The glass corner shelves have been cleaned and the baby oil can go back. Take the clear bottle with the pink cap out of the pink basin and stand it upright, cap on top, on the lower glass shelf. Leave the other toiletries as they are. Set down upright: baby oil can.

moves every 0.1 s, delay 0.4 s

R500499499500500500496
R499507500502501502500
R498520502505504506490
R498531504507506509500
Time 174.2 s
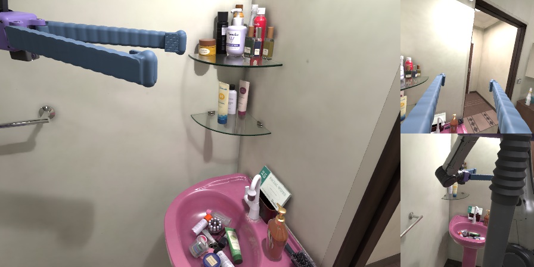C529 R491516356598511487486501401190e375421301

R498538505509507511494
R498539505511508512500
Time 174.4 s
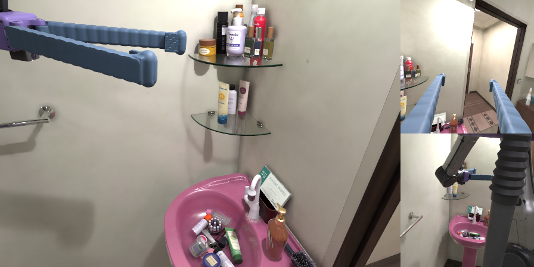C529 R491517356598512487486502401187e375421301

R498539506512508512494
R499539508512508512500
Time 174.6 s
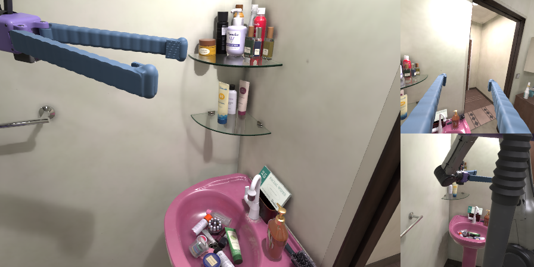C529 R491522357597518484482506402180e376421303

R500538508512509511495
R500537509512509511500
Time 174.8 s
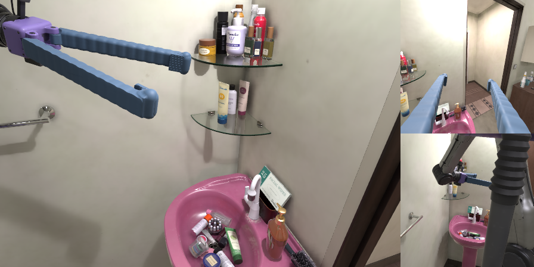C529 R490531358594527479476511404174e377422307

R500536509512509511494
R501535509513509510500
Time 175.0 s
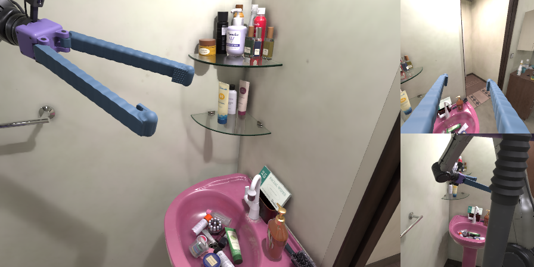C529 R490540360590536476468517407168e379424310

R502534510513510509495
R502534512513510509500
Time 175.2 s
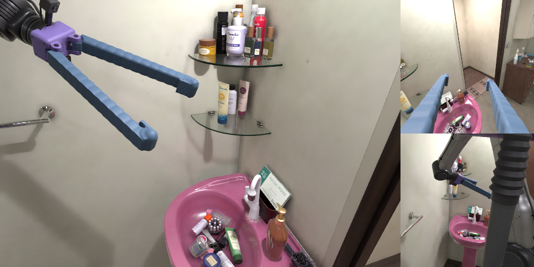C529 R490549362585545473460522411163e381425313

R503534513513510509495
R503533512512510509500
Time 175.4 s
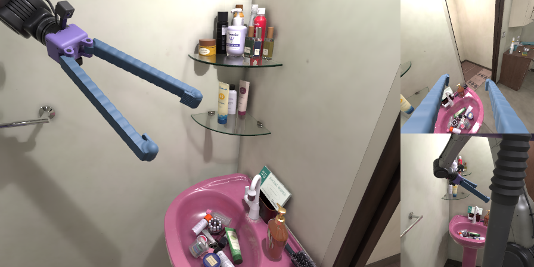C529 R491557363579554471451527417157e384427316

R504533513513510508494
R504533514513511507500
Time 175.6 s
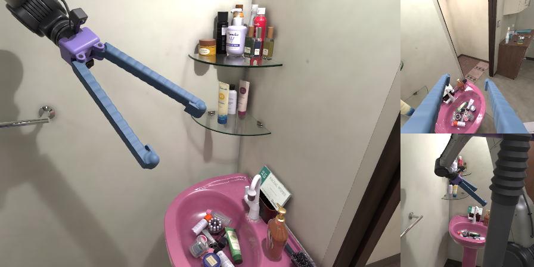C529 R491565366573561470443531424152e387428319

R505532514513511507495
R506532515513511507500
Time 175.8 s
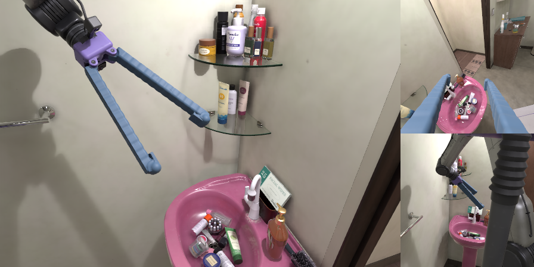C529 R492573369566569470434533432147e391430322

R507532515513511507494
R506532515513511507500
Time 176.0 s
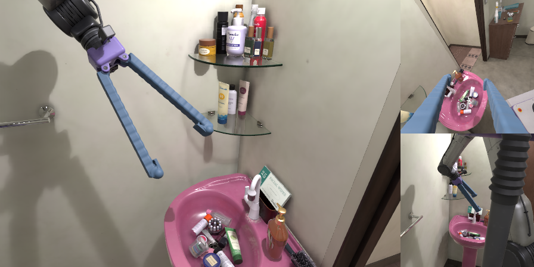C529 R493581372560575471427535441141e395432325

R507532516512512506495
R508532516512512506500
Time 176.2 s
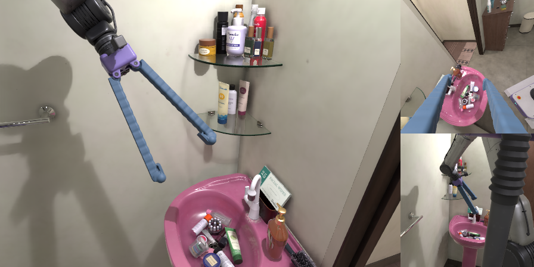C529 R494588375553580472420536452136e400435328

R508532516513512506500
R509531515513513506500
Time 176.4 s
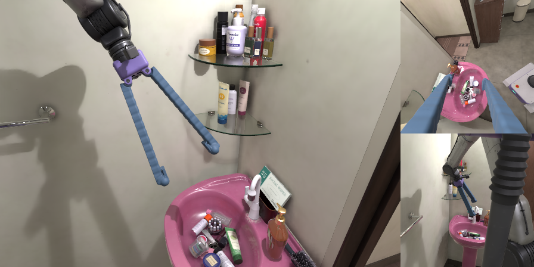C529 R496596379546585475414536463130e405437330

R509532515512513505500
R510533516512513505500
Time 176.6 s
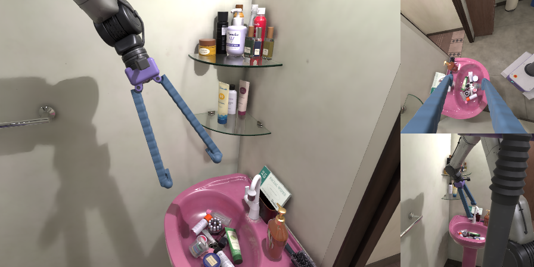C529 R497603382540589478410534474125e410440332

R510533515512513505500
R510533514512513505500
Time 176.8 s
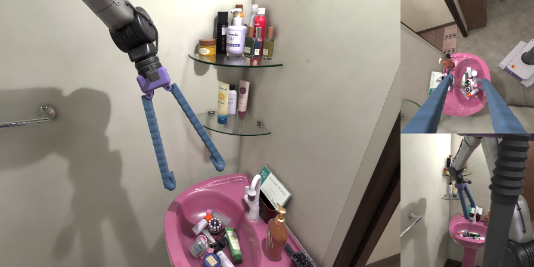C529 R499611386534592482406532487125e415443334

R510534515511514504500
R510534514511514504500
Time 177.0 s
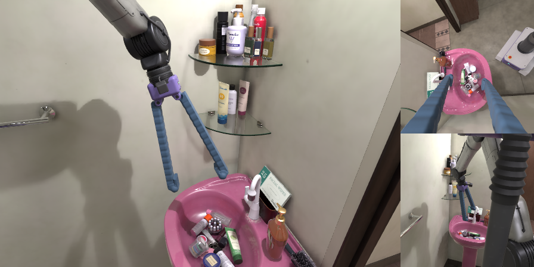C529 R502619390528595486404529499125e421447336

R510535513511514504500
R512536513510515504500
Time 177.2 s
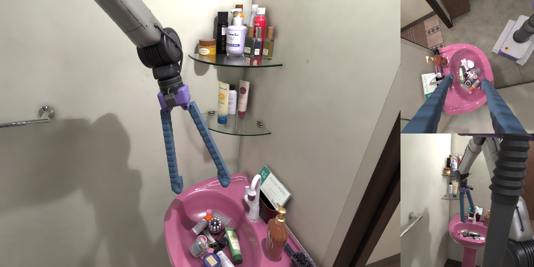C529 R504626393523597492404524511125e427451337

R512539514509515504500
R512542513507511503500
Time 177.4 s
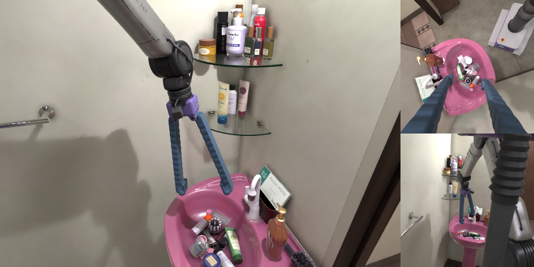C529 R506634396519598496405520524125e433455339

R512542512505506501500
R510536509503503500500
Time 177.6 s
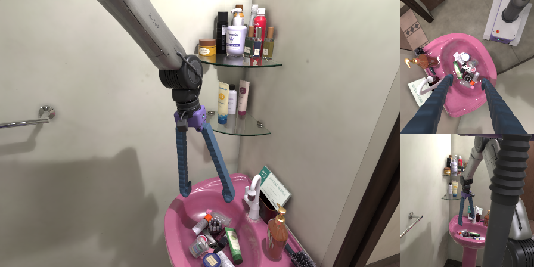C529 R509642399516599501408514536125e438460340

R507527507501501500500
R504516504
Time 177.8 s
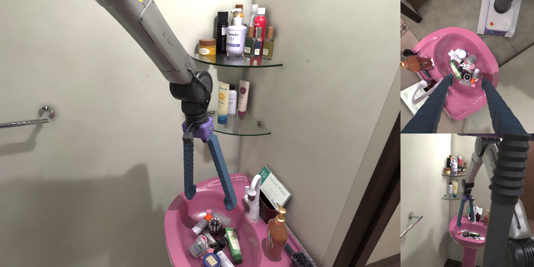C529 R511652403513599505412509546125e444467342

R502507502
R500501500
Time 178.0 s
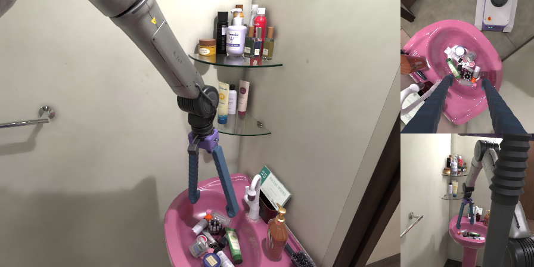C529 R514661405512599506414507550125e450474345

hold
R500499499
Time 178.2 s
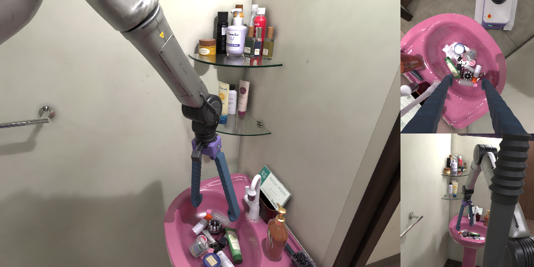C529 R515667407511599506414507550125e453480348

hold
hold
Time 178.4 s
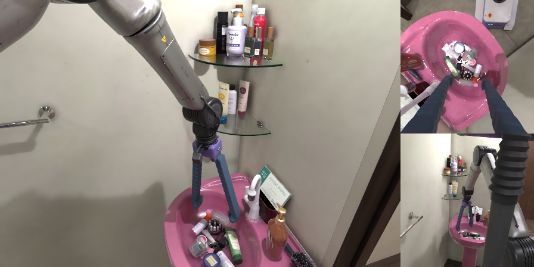C529 R516668407512599506414507550125e453482349

hold
hold
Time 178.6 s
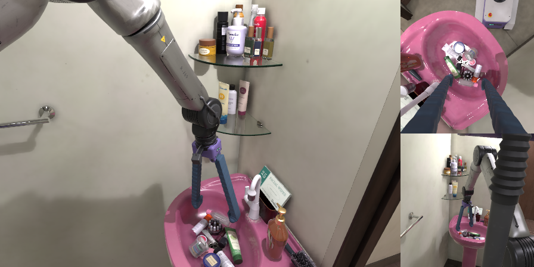C529 R516668407512599507414507550125e453481349

R499496499
hold
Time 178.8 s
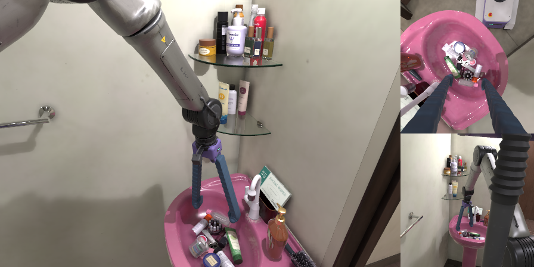C529 R516669407512599507414507550125e453481349

R499497499
hold
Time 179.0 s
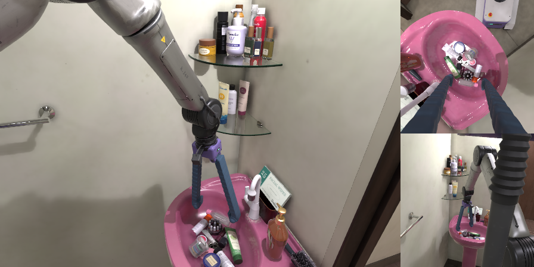C529 R516668407512599507414507550125e453481349

hold
R501509504500500500494
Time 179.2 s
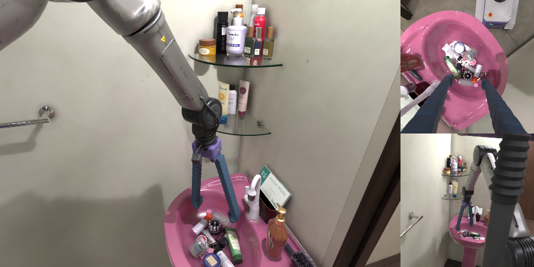C529 R516668407512599507414507550125e453481348

R503520509500500500489
R504526511
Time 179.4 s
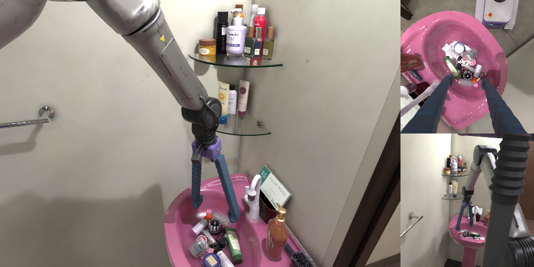C529 R516668407512599507414507550125e453481348

R504523509501499499500
R503518505
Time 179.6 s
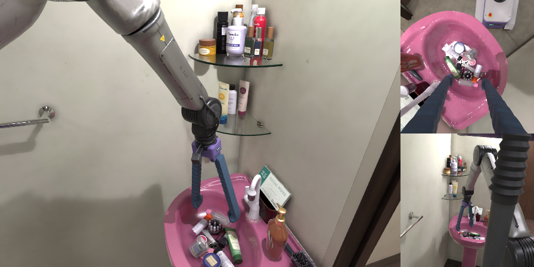C529 R516668407512599507414507550125e453481348

R501515501
R500512500
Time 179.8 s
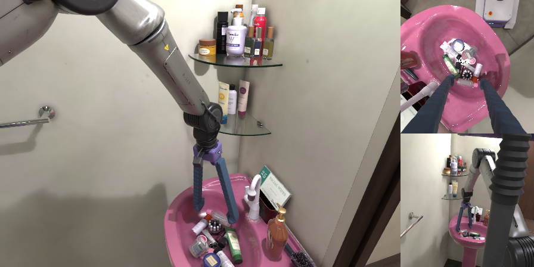C529 R517674410511599506414507550114e455485351

R500509499
R500508499
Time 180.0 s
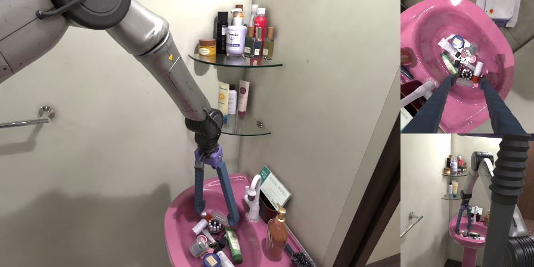C529 R517679411512599506413507549114e456490353

R500506499
R500503499
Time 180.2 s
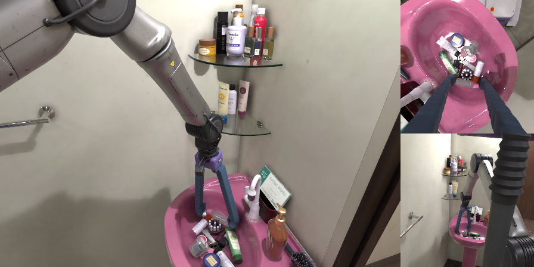C529 R518683412512599507413507549114e457493354

hold
hold
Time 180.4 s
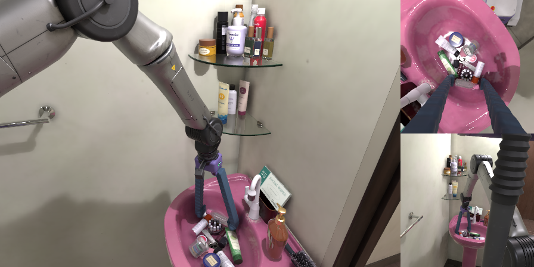C529 R518685412512599507413507549114e458495355

R500501500500500501489
hold
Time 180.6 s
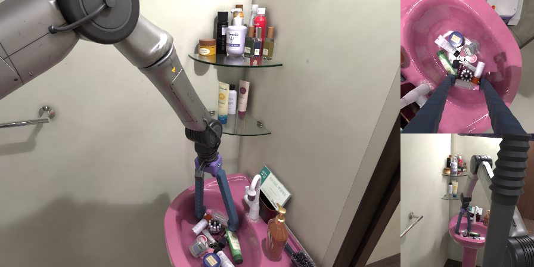C529 R518686411513599507413508549114e458496355

hold
hold
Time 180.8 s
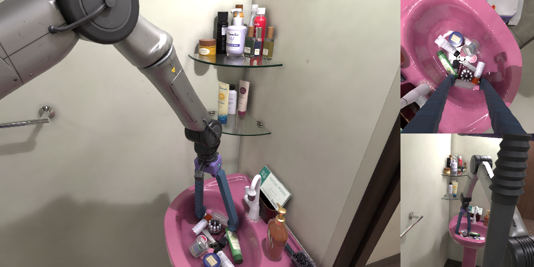C529 R518686411513599507413508549114e458496355

hold
hold
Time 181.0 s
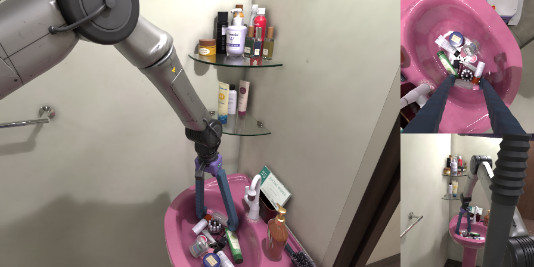C529 R518686411513599506413508549107e458496355

R499493500501500501507
R499484501
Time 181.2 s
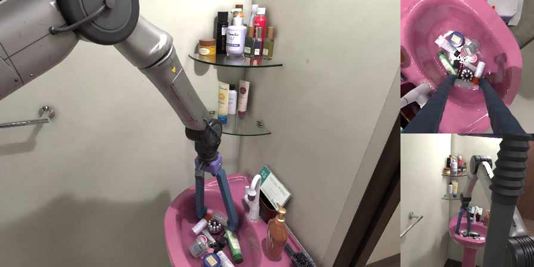C529 R518686411513599506413508549107e458496356

R500473500
R500467499501498500500
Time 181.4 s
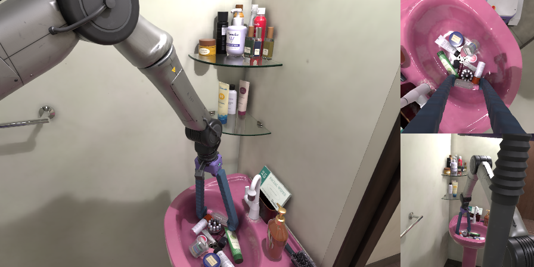C529 R518686411513599506413508549107e458496356

R499461498502496500500
R499455498503494500500
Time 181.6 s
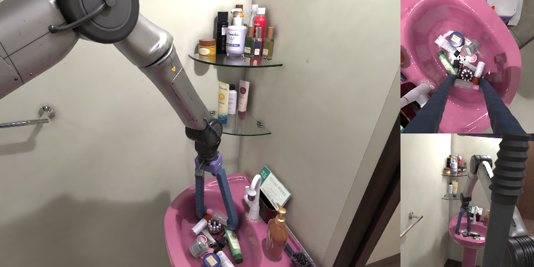C529 R518685412512599507413507549107e458496355

R499456502504490500500
R500464509505486500500
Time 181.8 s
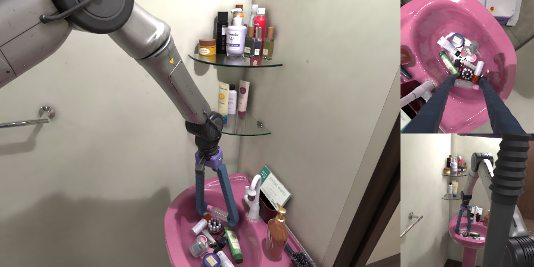C529 R518679412512599508413507549107e457492354

R501478515505483500500
R501488518505483500500
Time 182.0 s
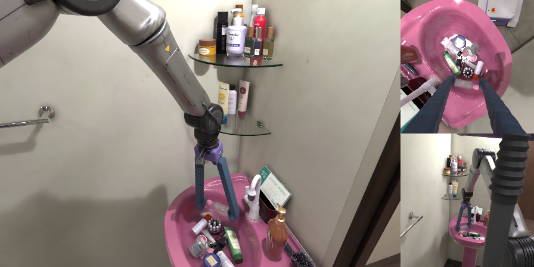C529 R518670412513599510411507546107e455486351

R502493519505483499500
R503494519506482499500
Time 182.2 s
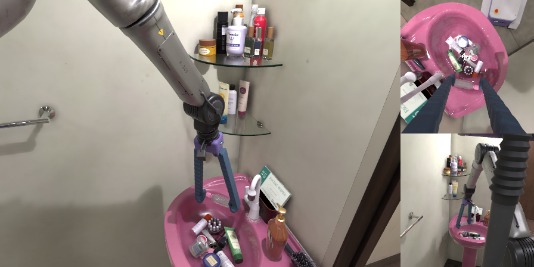C529 R518661413512598515408506538107e453478346

R506495516506482499500
R511499513506482500500
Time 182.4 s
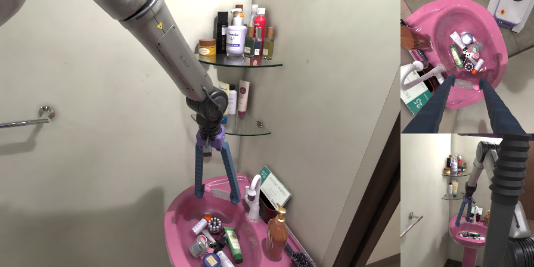C529 R518657416510598519403505526107e453476344

R515502511506482500500
R517503510506482500500
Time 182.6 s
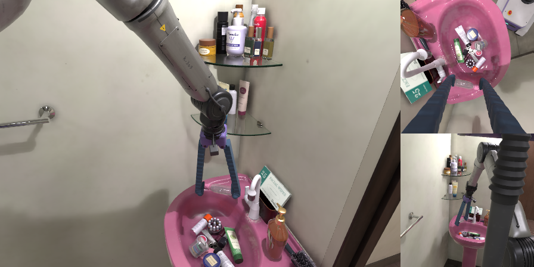C529 R519657421508597523401505513107e454476343

R515503507505485500500
R513502506504488500500
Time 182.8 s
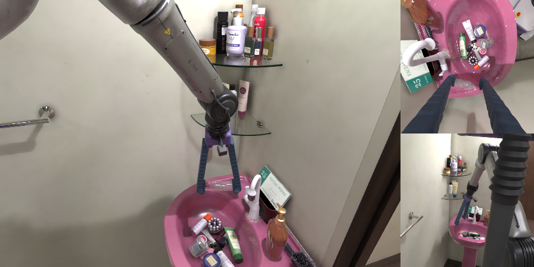C529 R520656424505596528400505499107e456478342

R509504504503492500500
R506506502502496499500
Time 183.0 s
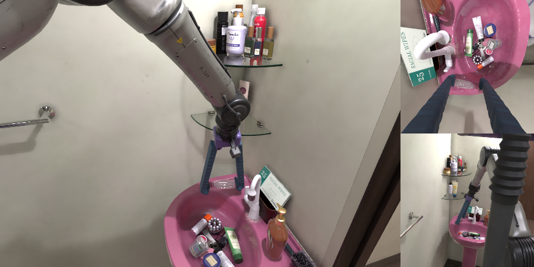C529 R524657426500595531401505486107e461482341

R504507501501498499500
R502506500501499499515
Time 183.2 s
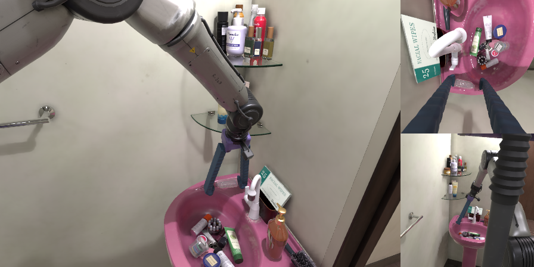C529 R527658428496594533403505475107e465487341

R501503500
R500500500500501500500
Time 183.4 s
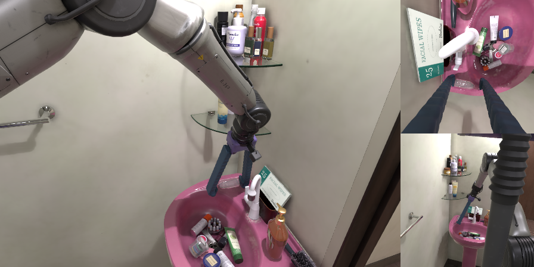C529 R529660429494594534405505470107e468491340

hold
hold
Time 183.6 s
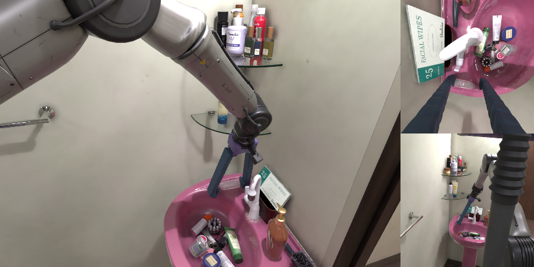C529 R530661429494594535405506468107e470493340

R500498499
hold
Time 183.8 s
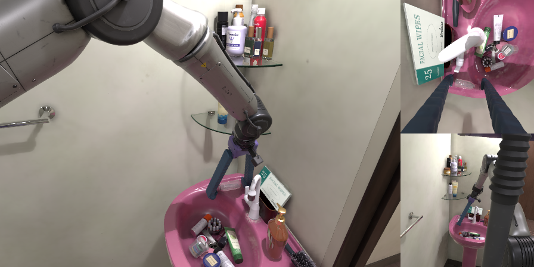C529 R530662429494593535405506469122e470494340

hold
hold
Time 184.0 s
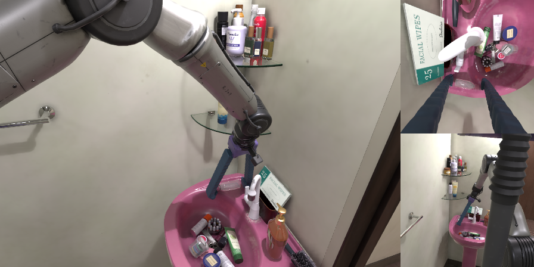C529 R530663429494593535405506469122e470494341

R499483495
R499470492501502500492
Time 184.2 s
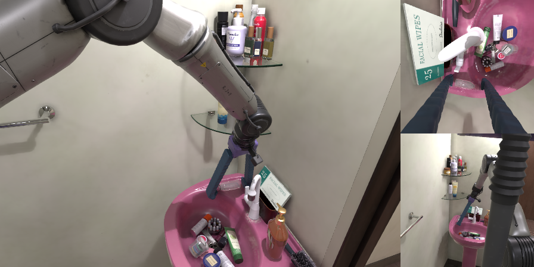C529 R530662429494593535405506469122e470494341

R497473494501509500500
R496488498502516500483
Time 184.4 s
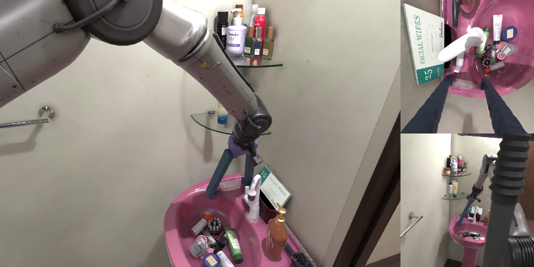C529 R530662429494593535405506469122e470494341

R496496501502518501500
R496495500502518501477
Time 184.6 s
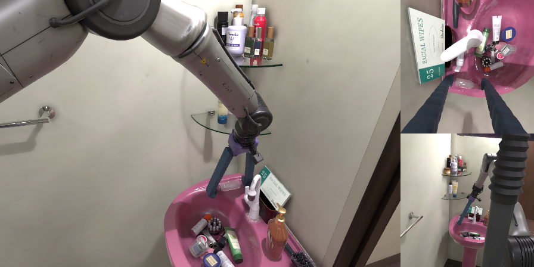C529 R530658428494593535405506470122e469492340

R496494501502519501500
R495496501502519501491
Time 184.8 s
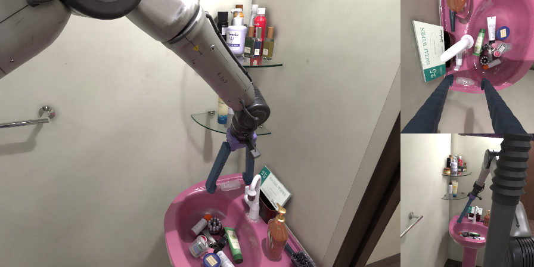C529 R529654427498593537403506478122e467486338

R496495500502519500500
R495495500502519500491
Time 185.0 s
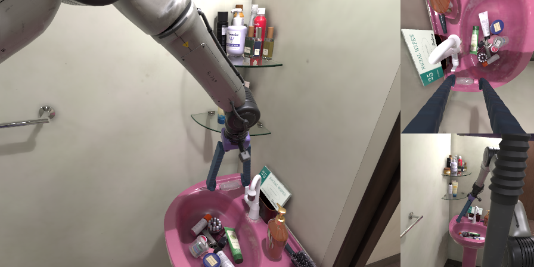C529 R529653428503592539400506493100e464482337

R494495501502519500500
R495496500502518500491
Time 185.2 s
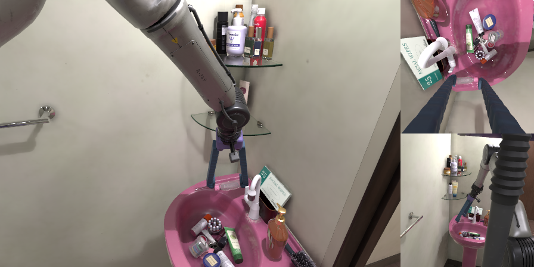C529 R528653428508591540400505507091e461479337

R495496500503518499500
R495495500503519499490
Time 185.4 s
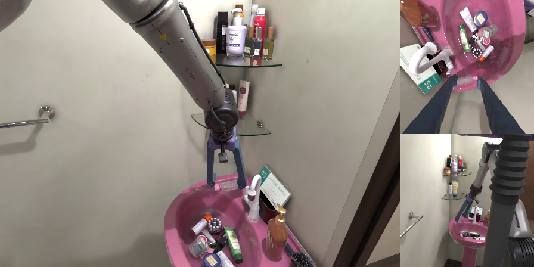C529 R527652428514591540403505522083e458476338

R494495500503519498500
R494497499503518498496
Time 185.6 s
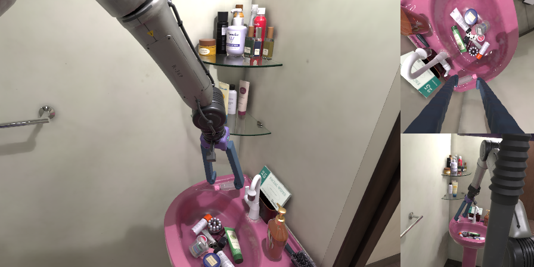C529 R526651429519590540407504536074e455473339

R494498498503515498500
R496498497503511498500
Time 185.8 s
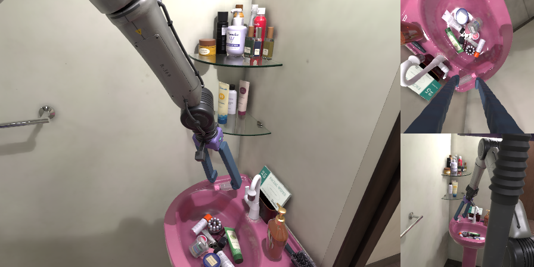C529 R525650429525589539413504549065e451471341

R497498498502509498500
R496498499503510498500
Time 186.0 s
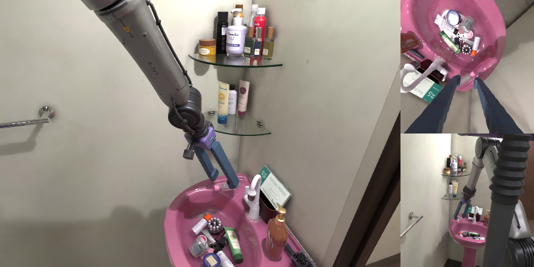C529 R524650430532587537421503561057e447470343

R495498499504514498500
R495499499504517497500
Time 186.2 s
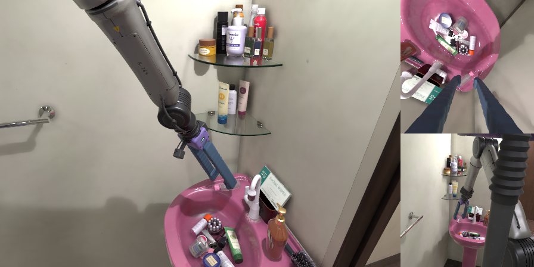C529 R523649430537586535428503569056e444469345

R496502500505518496500
R499503501505518495500
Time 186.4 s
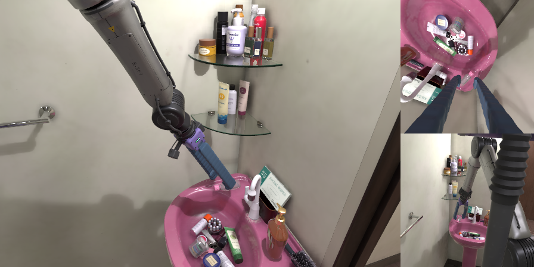C529 R523649430540585534432502574056e442469347

R501503500505517495500
R501503500505516495500
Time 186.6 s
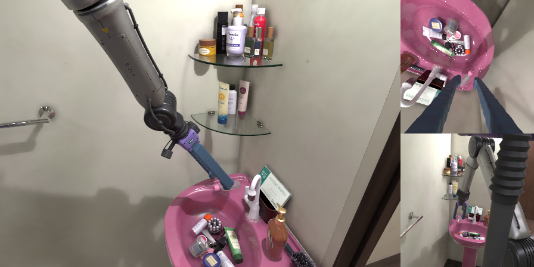C529 R521649430545583532441500581056e439469349

R502501500505513495500
R502501499504509496500
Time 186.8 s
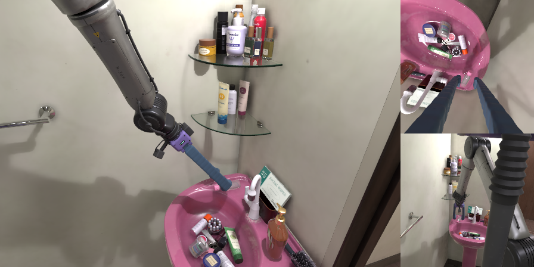C529 R521650430552581529453498588056e435470353

hold
hold
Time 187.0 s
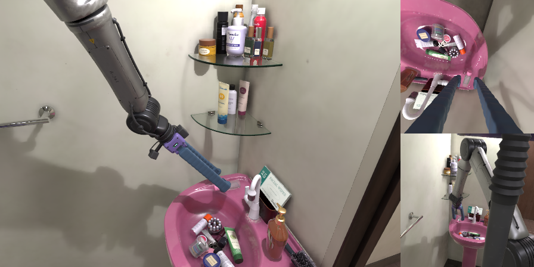C529 R521651430558578525464496593056e432473358

hold
hold
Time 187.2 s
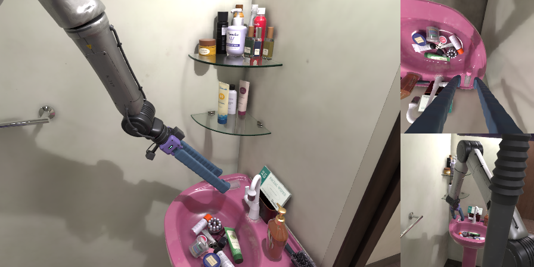C529 R522652430562575523473494596056e430475362

hold
R505504502500501500500
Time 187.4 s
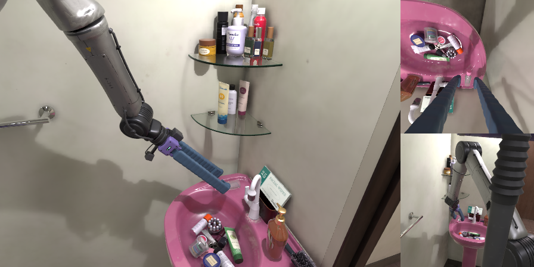C529 R522652430563574522475493596056e429477363

R510509505500501500497
R512513506
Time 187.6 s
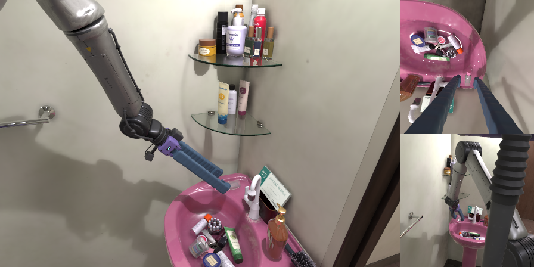C529 R522652430563574522474493596056e429477363

R512510505
R510509504
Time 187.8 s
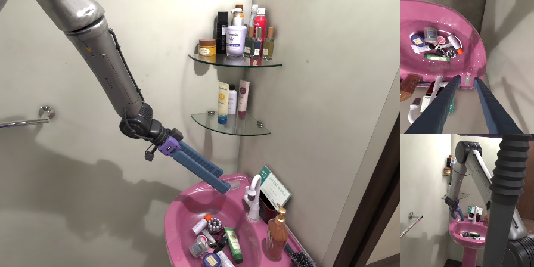C529 R522652431564574522475493596056e429477363

R509508503
R505504502
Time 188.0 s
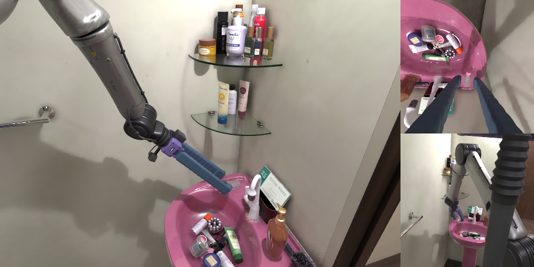C529 R525655432563574521475493597053e431480365

hold
hold
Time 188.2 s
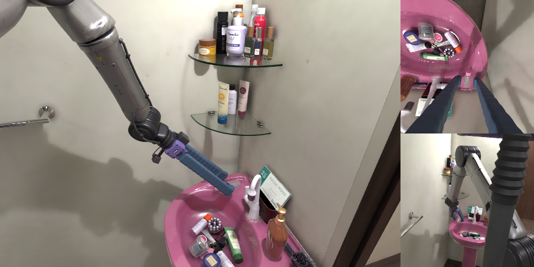C529 R528658433563574521476493597053e433483366

R500500500500500499460
R500500500499500499460
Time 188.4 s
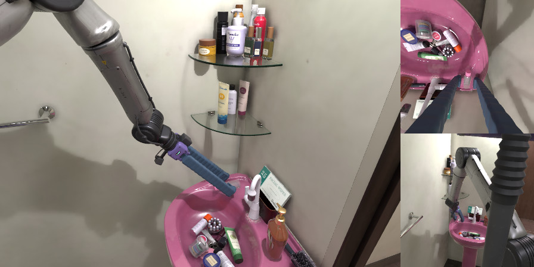C529 R529659434563574522475493597053e434485366

R500500500499500500460
R499499499500500500490
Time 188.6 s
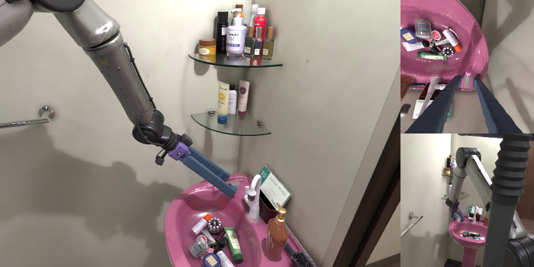C529 R529659434563574522475493597053e435485366

R499499499500500500490
R499499499500500500490
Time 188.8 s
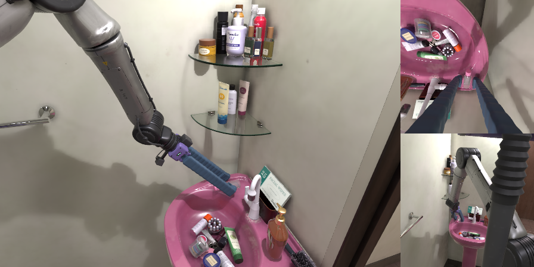C529 R529660434564574522475493596035e435485366

hold
hold
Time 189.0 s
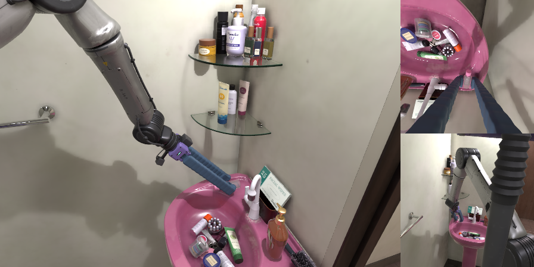C529 R530660434563574522475493597033e435486367

hold
hold
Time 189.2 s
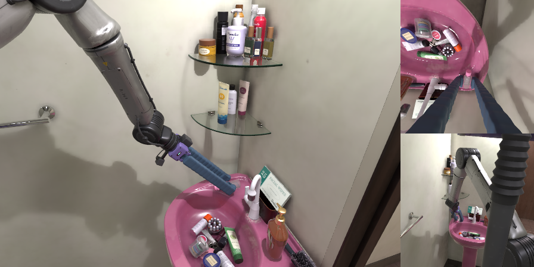C529 R529660434564574522475493597033e435486367

R498490498498498499500
R497482497496494499500
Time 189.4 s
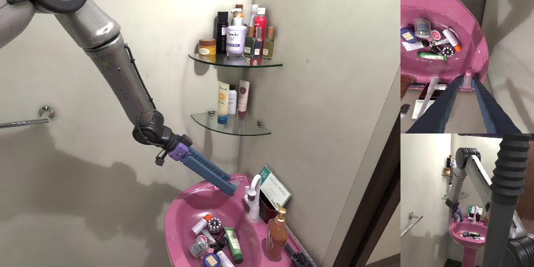C529 R529660434564574522475493596033e435486367

R496478495494491498500
R496480494492488497500
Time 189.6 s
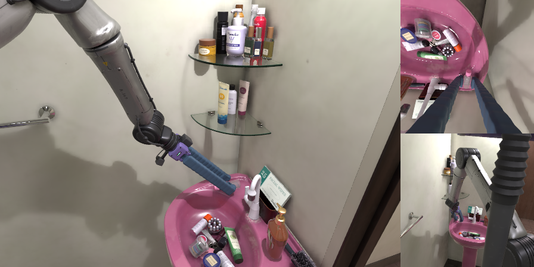C529 R529660434564574522475493597033e435486367

R494482494490486497500
R494481493490485496500
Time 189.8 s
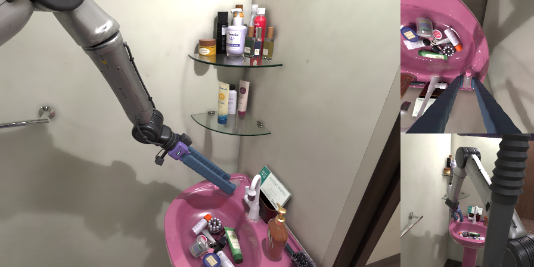C529 R529658434564574522472495596033e434485366

R494481491490485496500
R495482491490485496500
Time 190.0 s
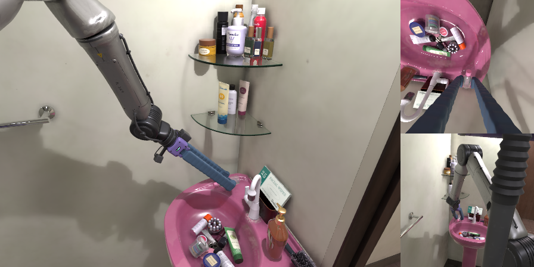C529 R528653433563574524464501593033e433481364

R496483490490485496500
R496482490491485496500
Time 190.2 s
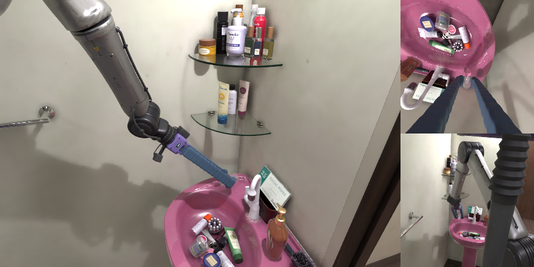C529 R527650432563574525454509588033e433477361

R495482490491485496500
R495482490490485495500
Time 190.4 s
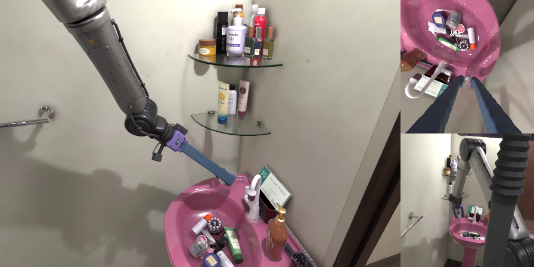C529 R526646430562574527445517581033e432473359

R496482490490486495500
R496482489490486495500
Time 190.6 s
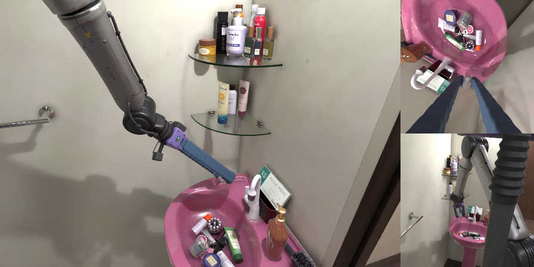C529 R525643428561574529436525573033e432469355

R496482490491485495500
R496483490491485495500
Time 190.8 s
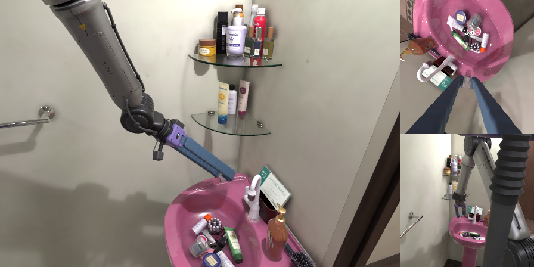C529 R524639426560574531429532563033e431466352

R496482490491485495500
R496482490490485495500
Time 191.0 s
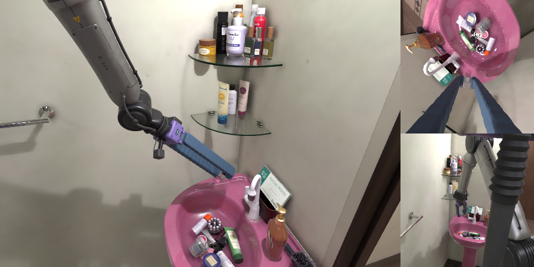C529 R523635424560574532424539552033e430462349

R497482490491485494500
R497482490491485494500
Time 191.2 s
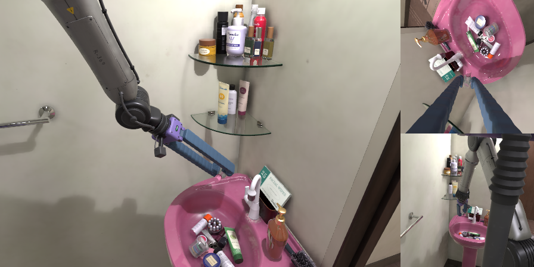C529 R522632422559573534420545540033e430459345

R497482490491485494500
R497481490491486494500
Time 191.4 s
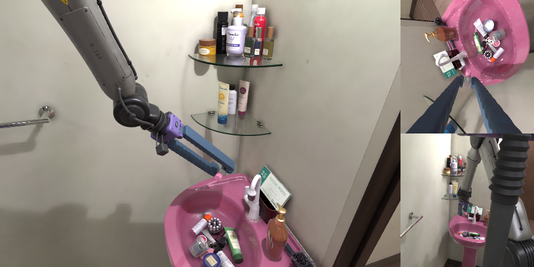C529 R521628420558573535418551527033e429455342

R497482491492485494500
R497482491492485493500
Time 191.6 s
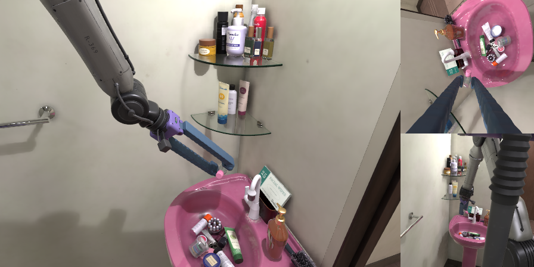C529 R521625417557573537419556514033e428452338

R498481491492485493500
R498481492491485493500
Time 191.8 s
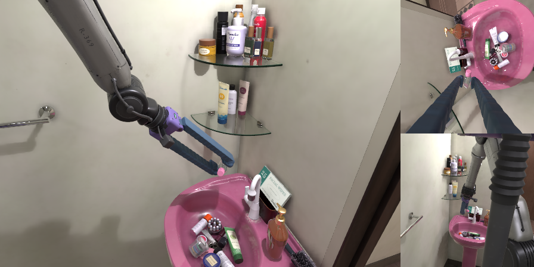C529 R520621415556573538421561501033e427449334

R499481492491485493500
R498481492492486493500
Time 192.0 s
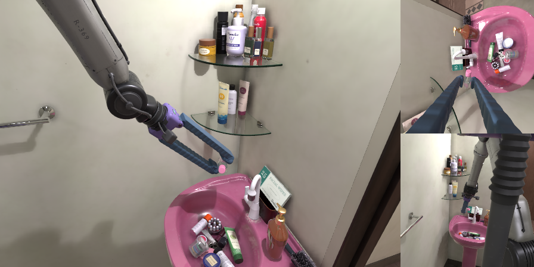C529 R519617414555573540424564488033e426446331

R499480492492486493500
R499481493492485493500
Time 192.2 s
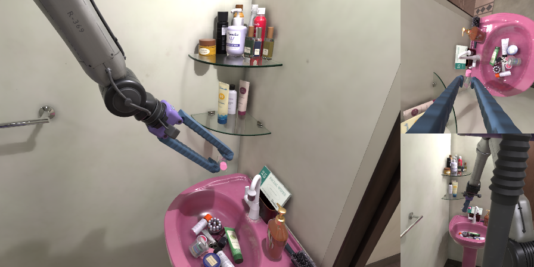C529 R519613412555572542430567475033e425444327

R499481494492485493500
R499480494492485492500
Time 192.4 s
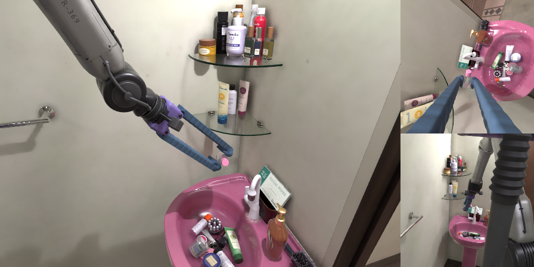C529 R519610410554572543437569463033e424441323

R500479495492485492500
R501480496493485492500
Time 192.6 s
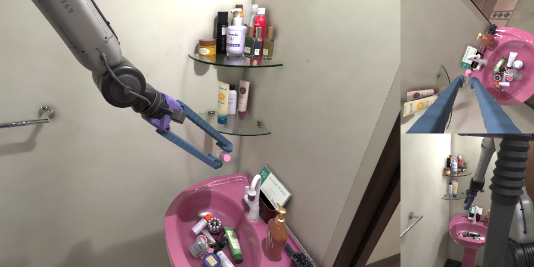C529 R519606409553572545446569452033e423438319

R501480496493485492500
R501480497493486492500
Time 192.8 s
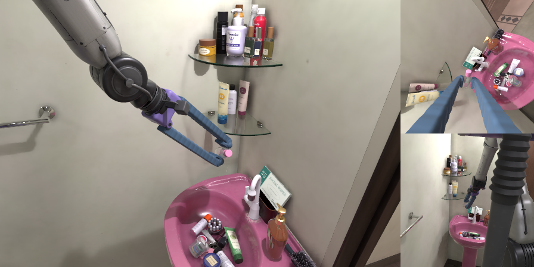C529 R519602407552572546456569442033e421436316

R502479499493486491500
R503480500493486491500
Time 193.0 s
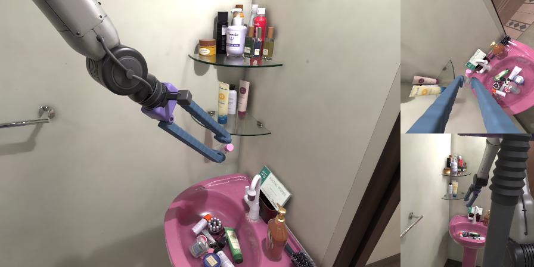C529 R519597406551572548468567434033e420434312

R504481501493485491500
R504481502493485491500
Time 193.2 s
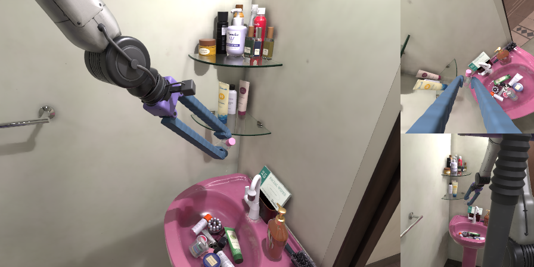C529 R519594406550571550480565427033e418432309

R505481504493485491500
R506482506494486491500
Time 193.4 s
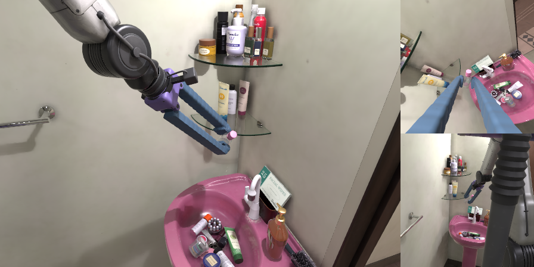C529 R520589406549571551492562422033e417431306

R507484508494486491500
R508485510494485490500
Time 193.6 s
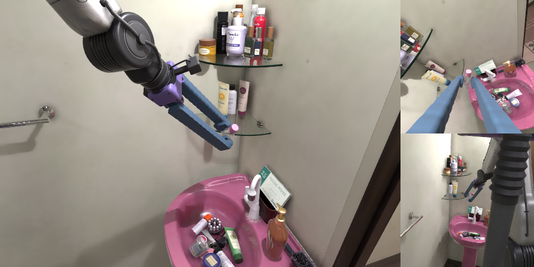C529 R521585406548570553506557418033e416430304

R509487511494485490500
R510488512494486490500
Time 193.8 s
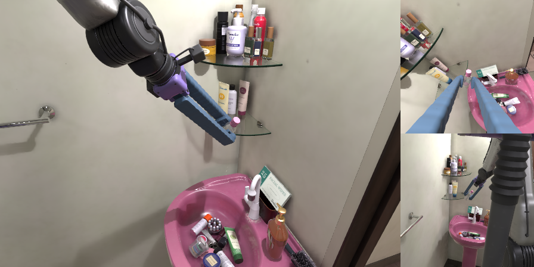C529 R522582407547570554518552417033e415429302

R510490513494486490500
R510491514494486489500
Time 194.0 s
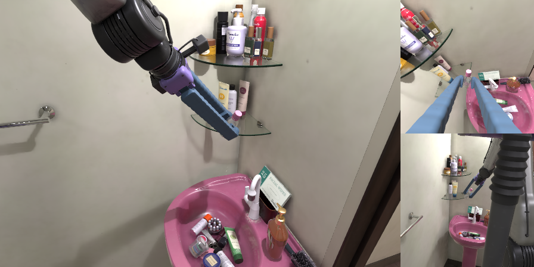C529 R524579409546570555531546417033e415429301

R511493515495485489500
R510495515495485490500
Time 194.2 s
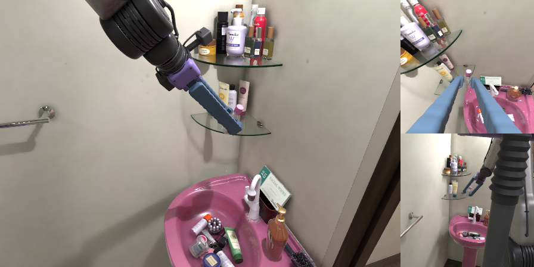C529 R526576412544569557543539419033e416429301

R511496515495486490500
R511497516495486489500
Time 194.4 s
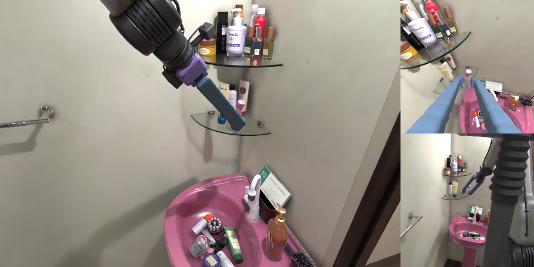C529 R528575415544569558555531422033e418430302

R511498518495486488500
R513500521495487489500
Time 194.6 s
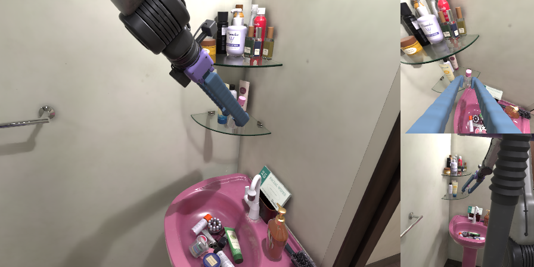C529 R530574418542568560565523428033e420431303

R517505527497492493500
R520510531499497497500
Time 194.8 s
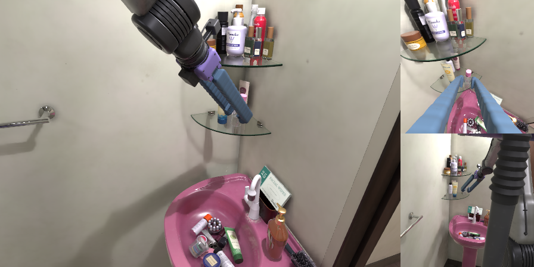C529 R533574422541568561574515434033e423433305

R518510528
R513505520
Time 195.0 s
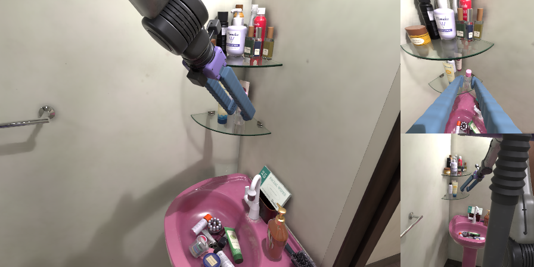C529 R535575426540567563582505442033e426435307

R507499509
hold
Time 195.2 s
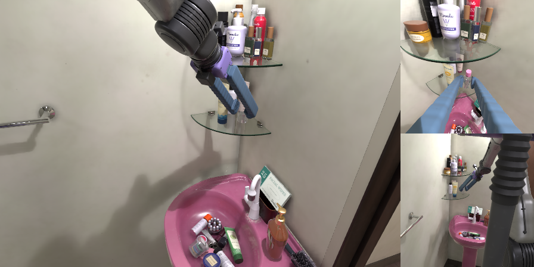C529 R539577432539567563584501446033e429438311

hold
R499497499
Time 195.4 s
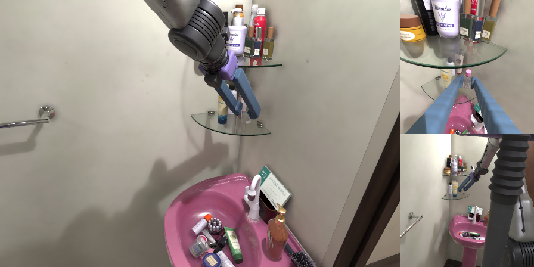C529 R543580438539567563585500447033e434442315

hold
R500500499
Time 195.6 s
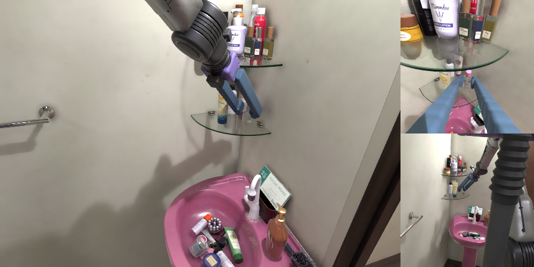C529 R544581439540567563585500447033e435444317

R500501499
R501502498
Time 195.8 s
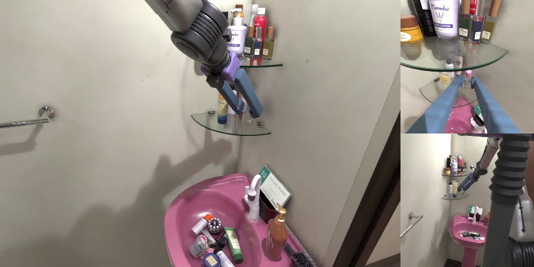C529 R544580439540566563584500446033e435444317

R501502498
R500502499
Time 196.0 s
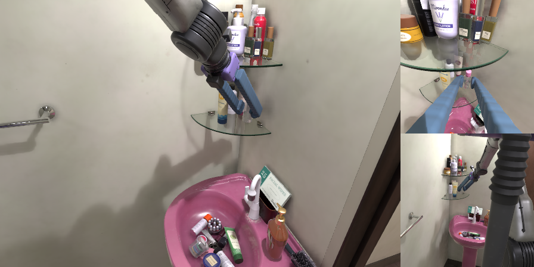C529 R544580440540567563584500446033e435444317

R499503499
R499503499
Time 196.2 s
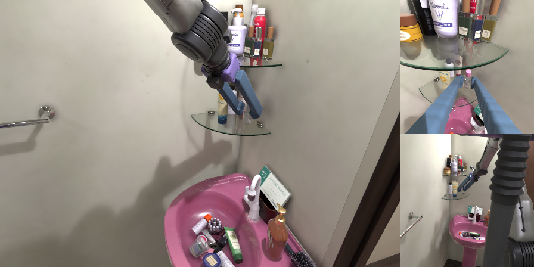C529 R544581439540567563585500447033e436444318

R500502499
R500502499
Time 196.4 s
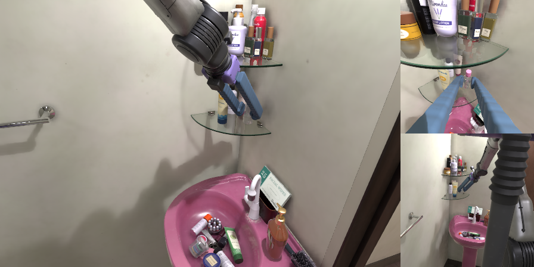C529 R544582439540567563585500447033e436445318

R500498499
hold
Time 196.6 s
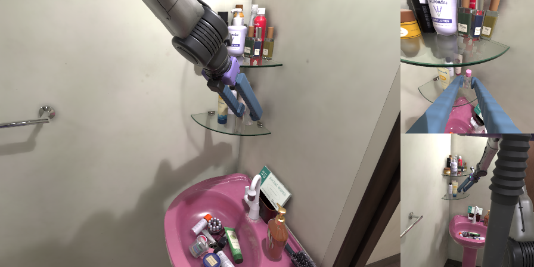C529 R544583439540567563584500447033e436445318

hold
hold
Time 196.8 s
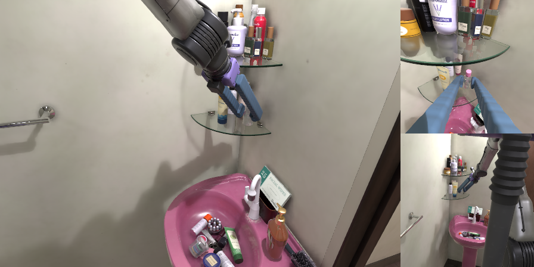C529 R544583439540566563585500447033e437445318

hold
hold
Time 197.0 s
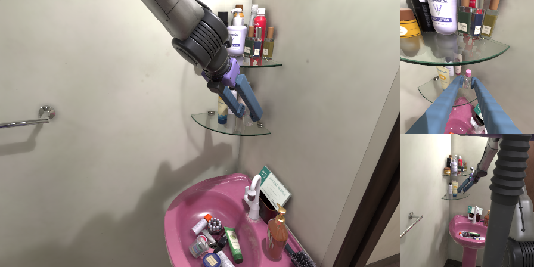C529 R545583439540566563584500446033e437445318

R499498499500500500514
R499498499500500500513
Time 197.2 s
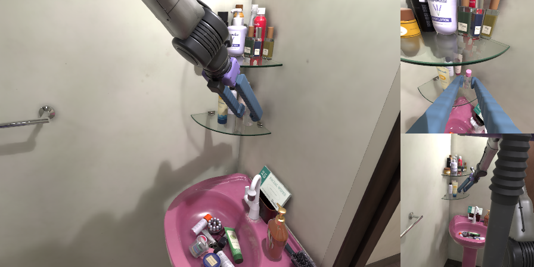C529 R545583439540567563584500447033e437445318

hold
hold
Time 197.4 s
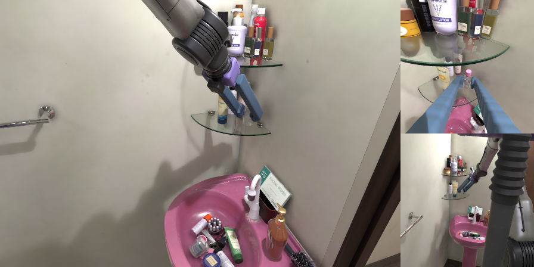C529 R545583439540567563584500446033e437445318

hold
R496496494
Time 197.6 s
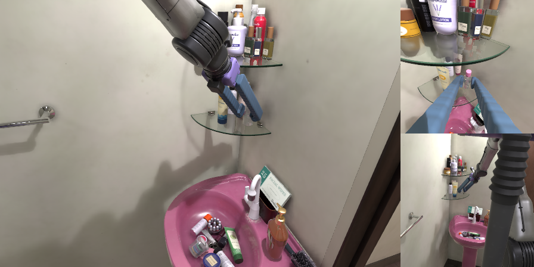C529 R544583439540567563584500446038e437445318

R491492486
R485485476
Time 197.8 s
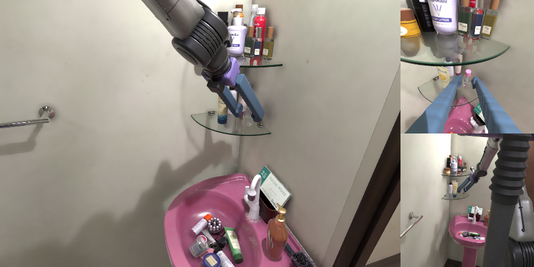C529 R544583439540567563584500446046e437445318

R480480467
R476479461
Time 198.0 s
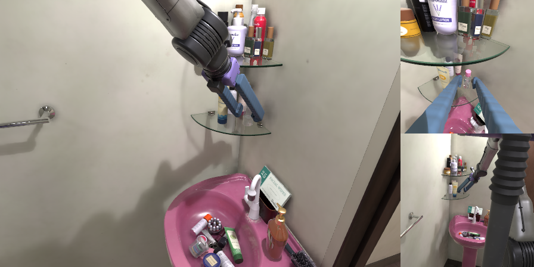C529 R544583439540567563584500447046e437445318

R473478459499499501521
R473479459
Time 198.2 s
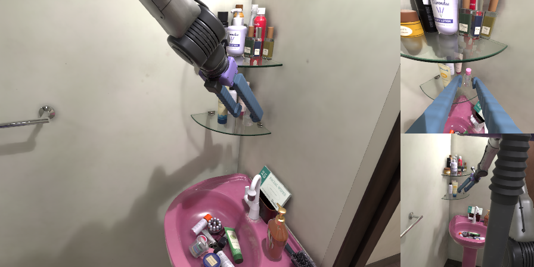C529 R542581435540566563584500446046e435443316

R474480459499500501540
R477483465499500501533
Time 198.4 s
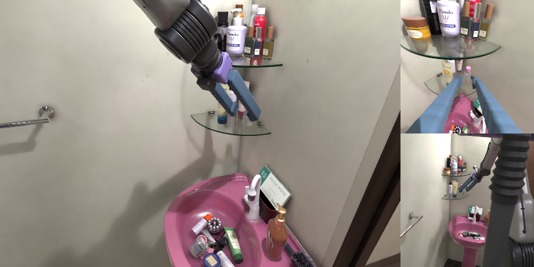C529 R537577428540566563584500446046e430438311

R481486473
R488493483
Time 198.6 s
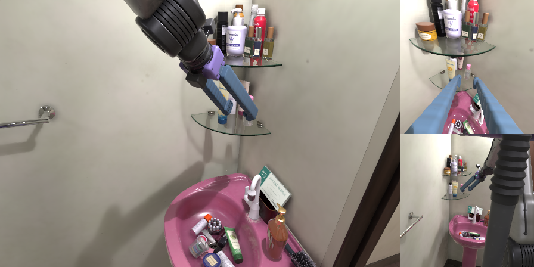C529 R532572419540566564585500447064e424433304

R494498493
hold
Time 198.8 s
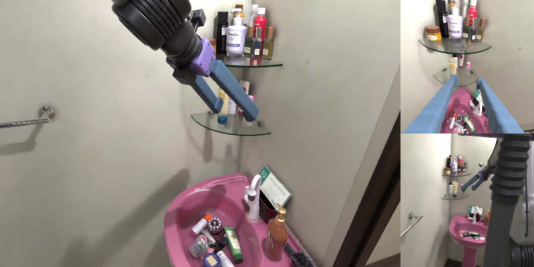C529 R527567410540566564584500446096e418428297

hold
hold
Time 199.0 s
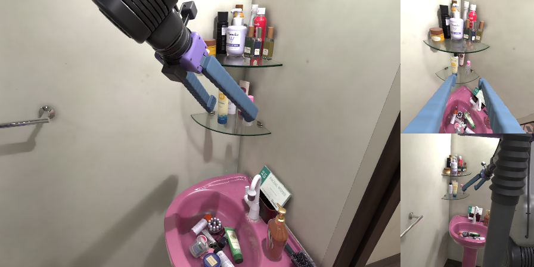C529 R523564405540566564584500446100e413425292

hold
hold
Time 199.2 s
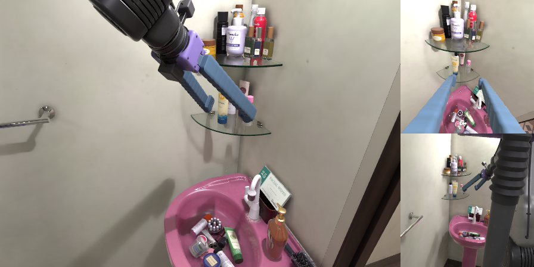C529 R522565404540566563585500447100e411425291

hold
hold
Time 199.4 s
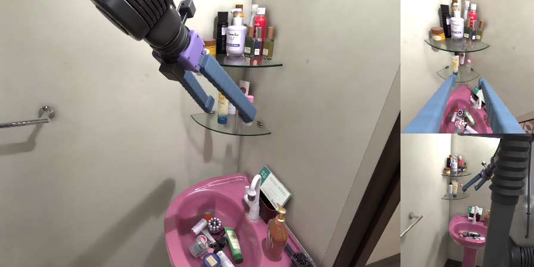C529 R522565404540567563585500447100e411425291

hold
hold
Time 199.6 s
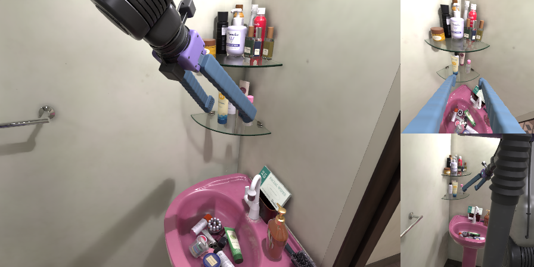C529 R522565404539567563585500447100e411425291

hold
hold
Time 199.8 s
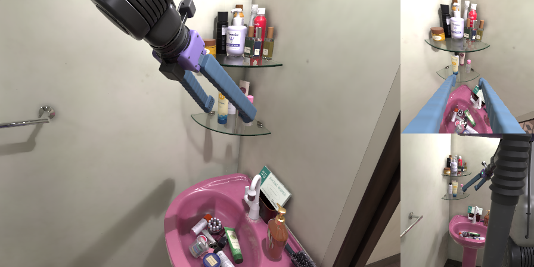C529 R522565404539567563585500447100e411425291

hold
hold
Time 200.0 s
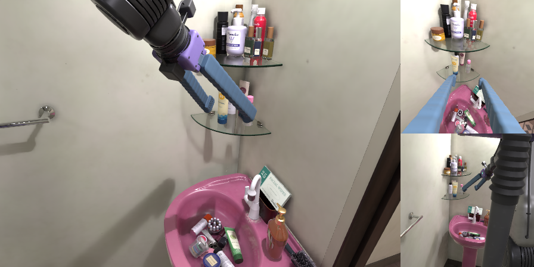C529 R522565404539567563585500447100e411425291

hold
hold
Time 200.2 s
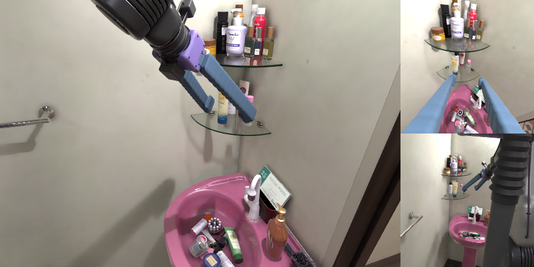C529 R522565404539567563585500447100e411425291

done
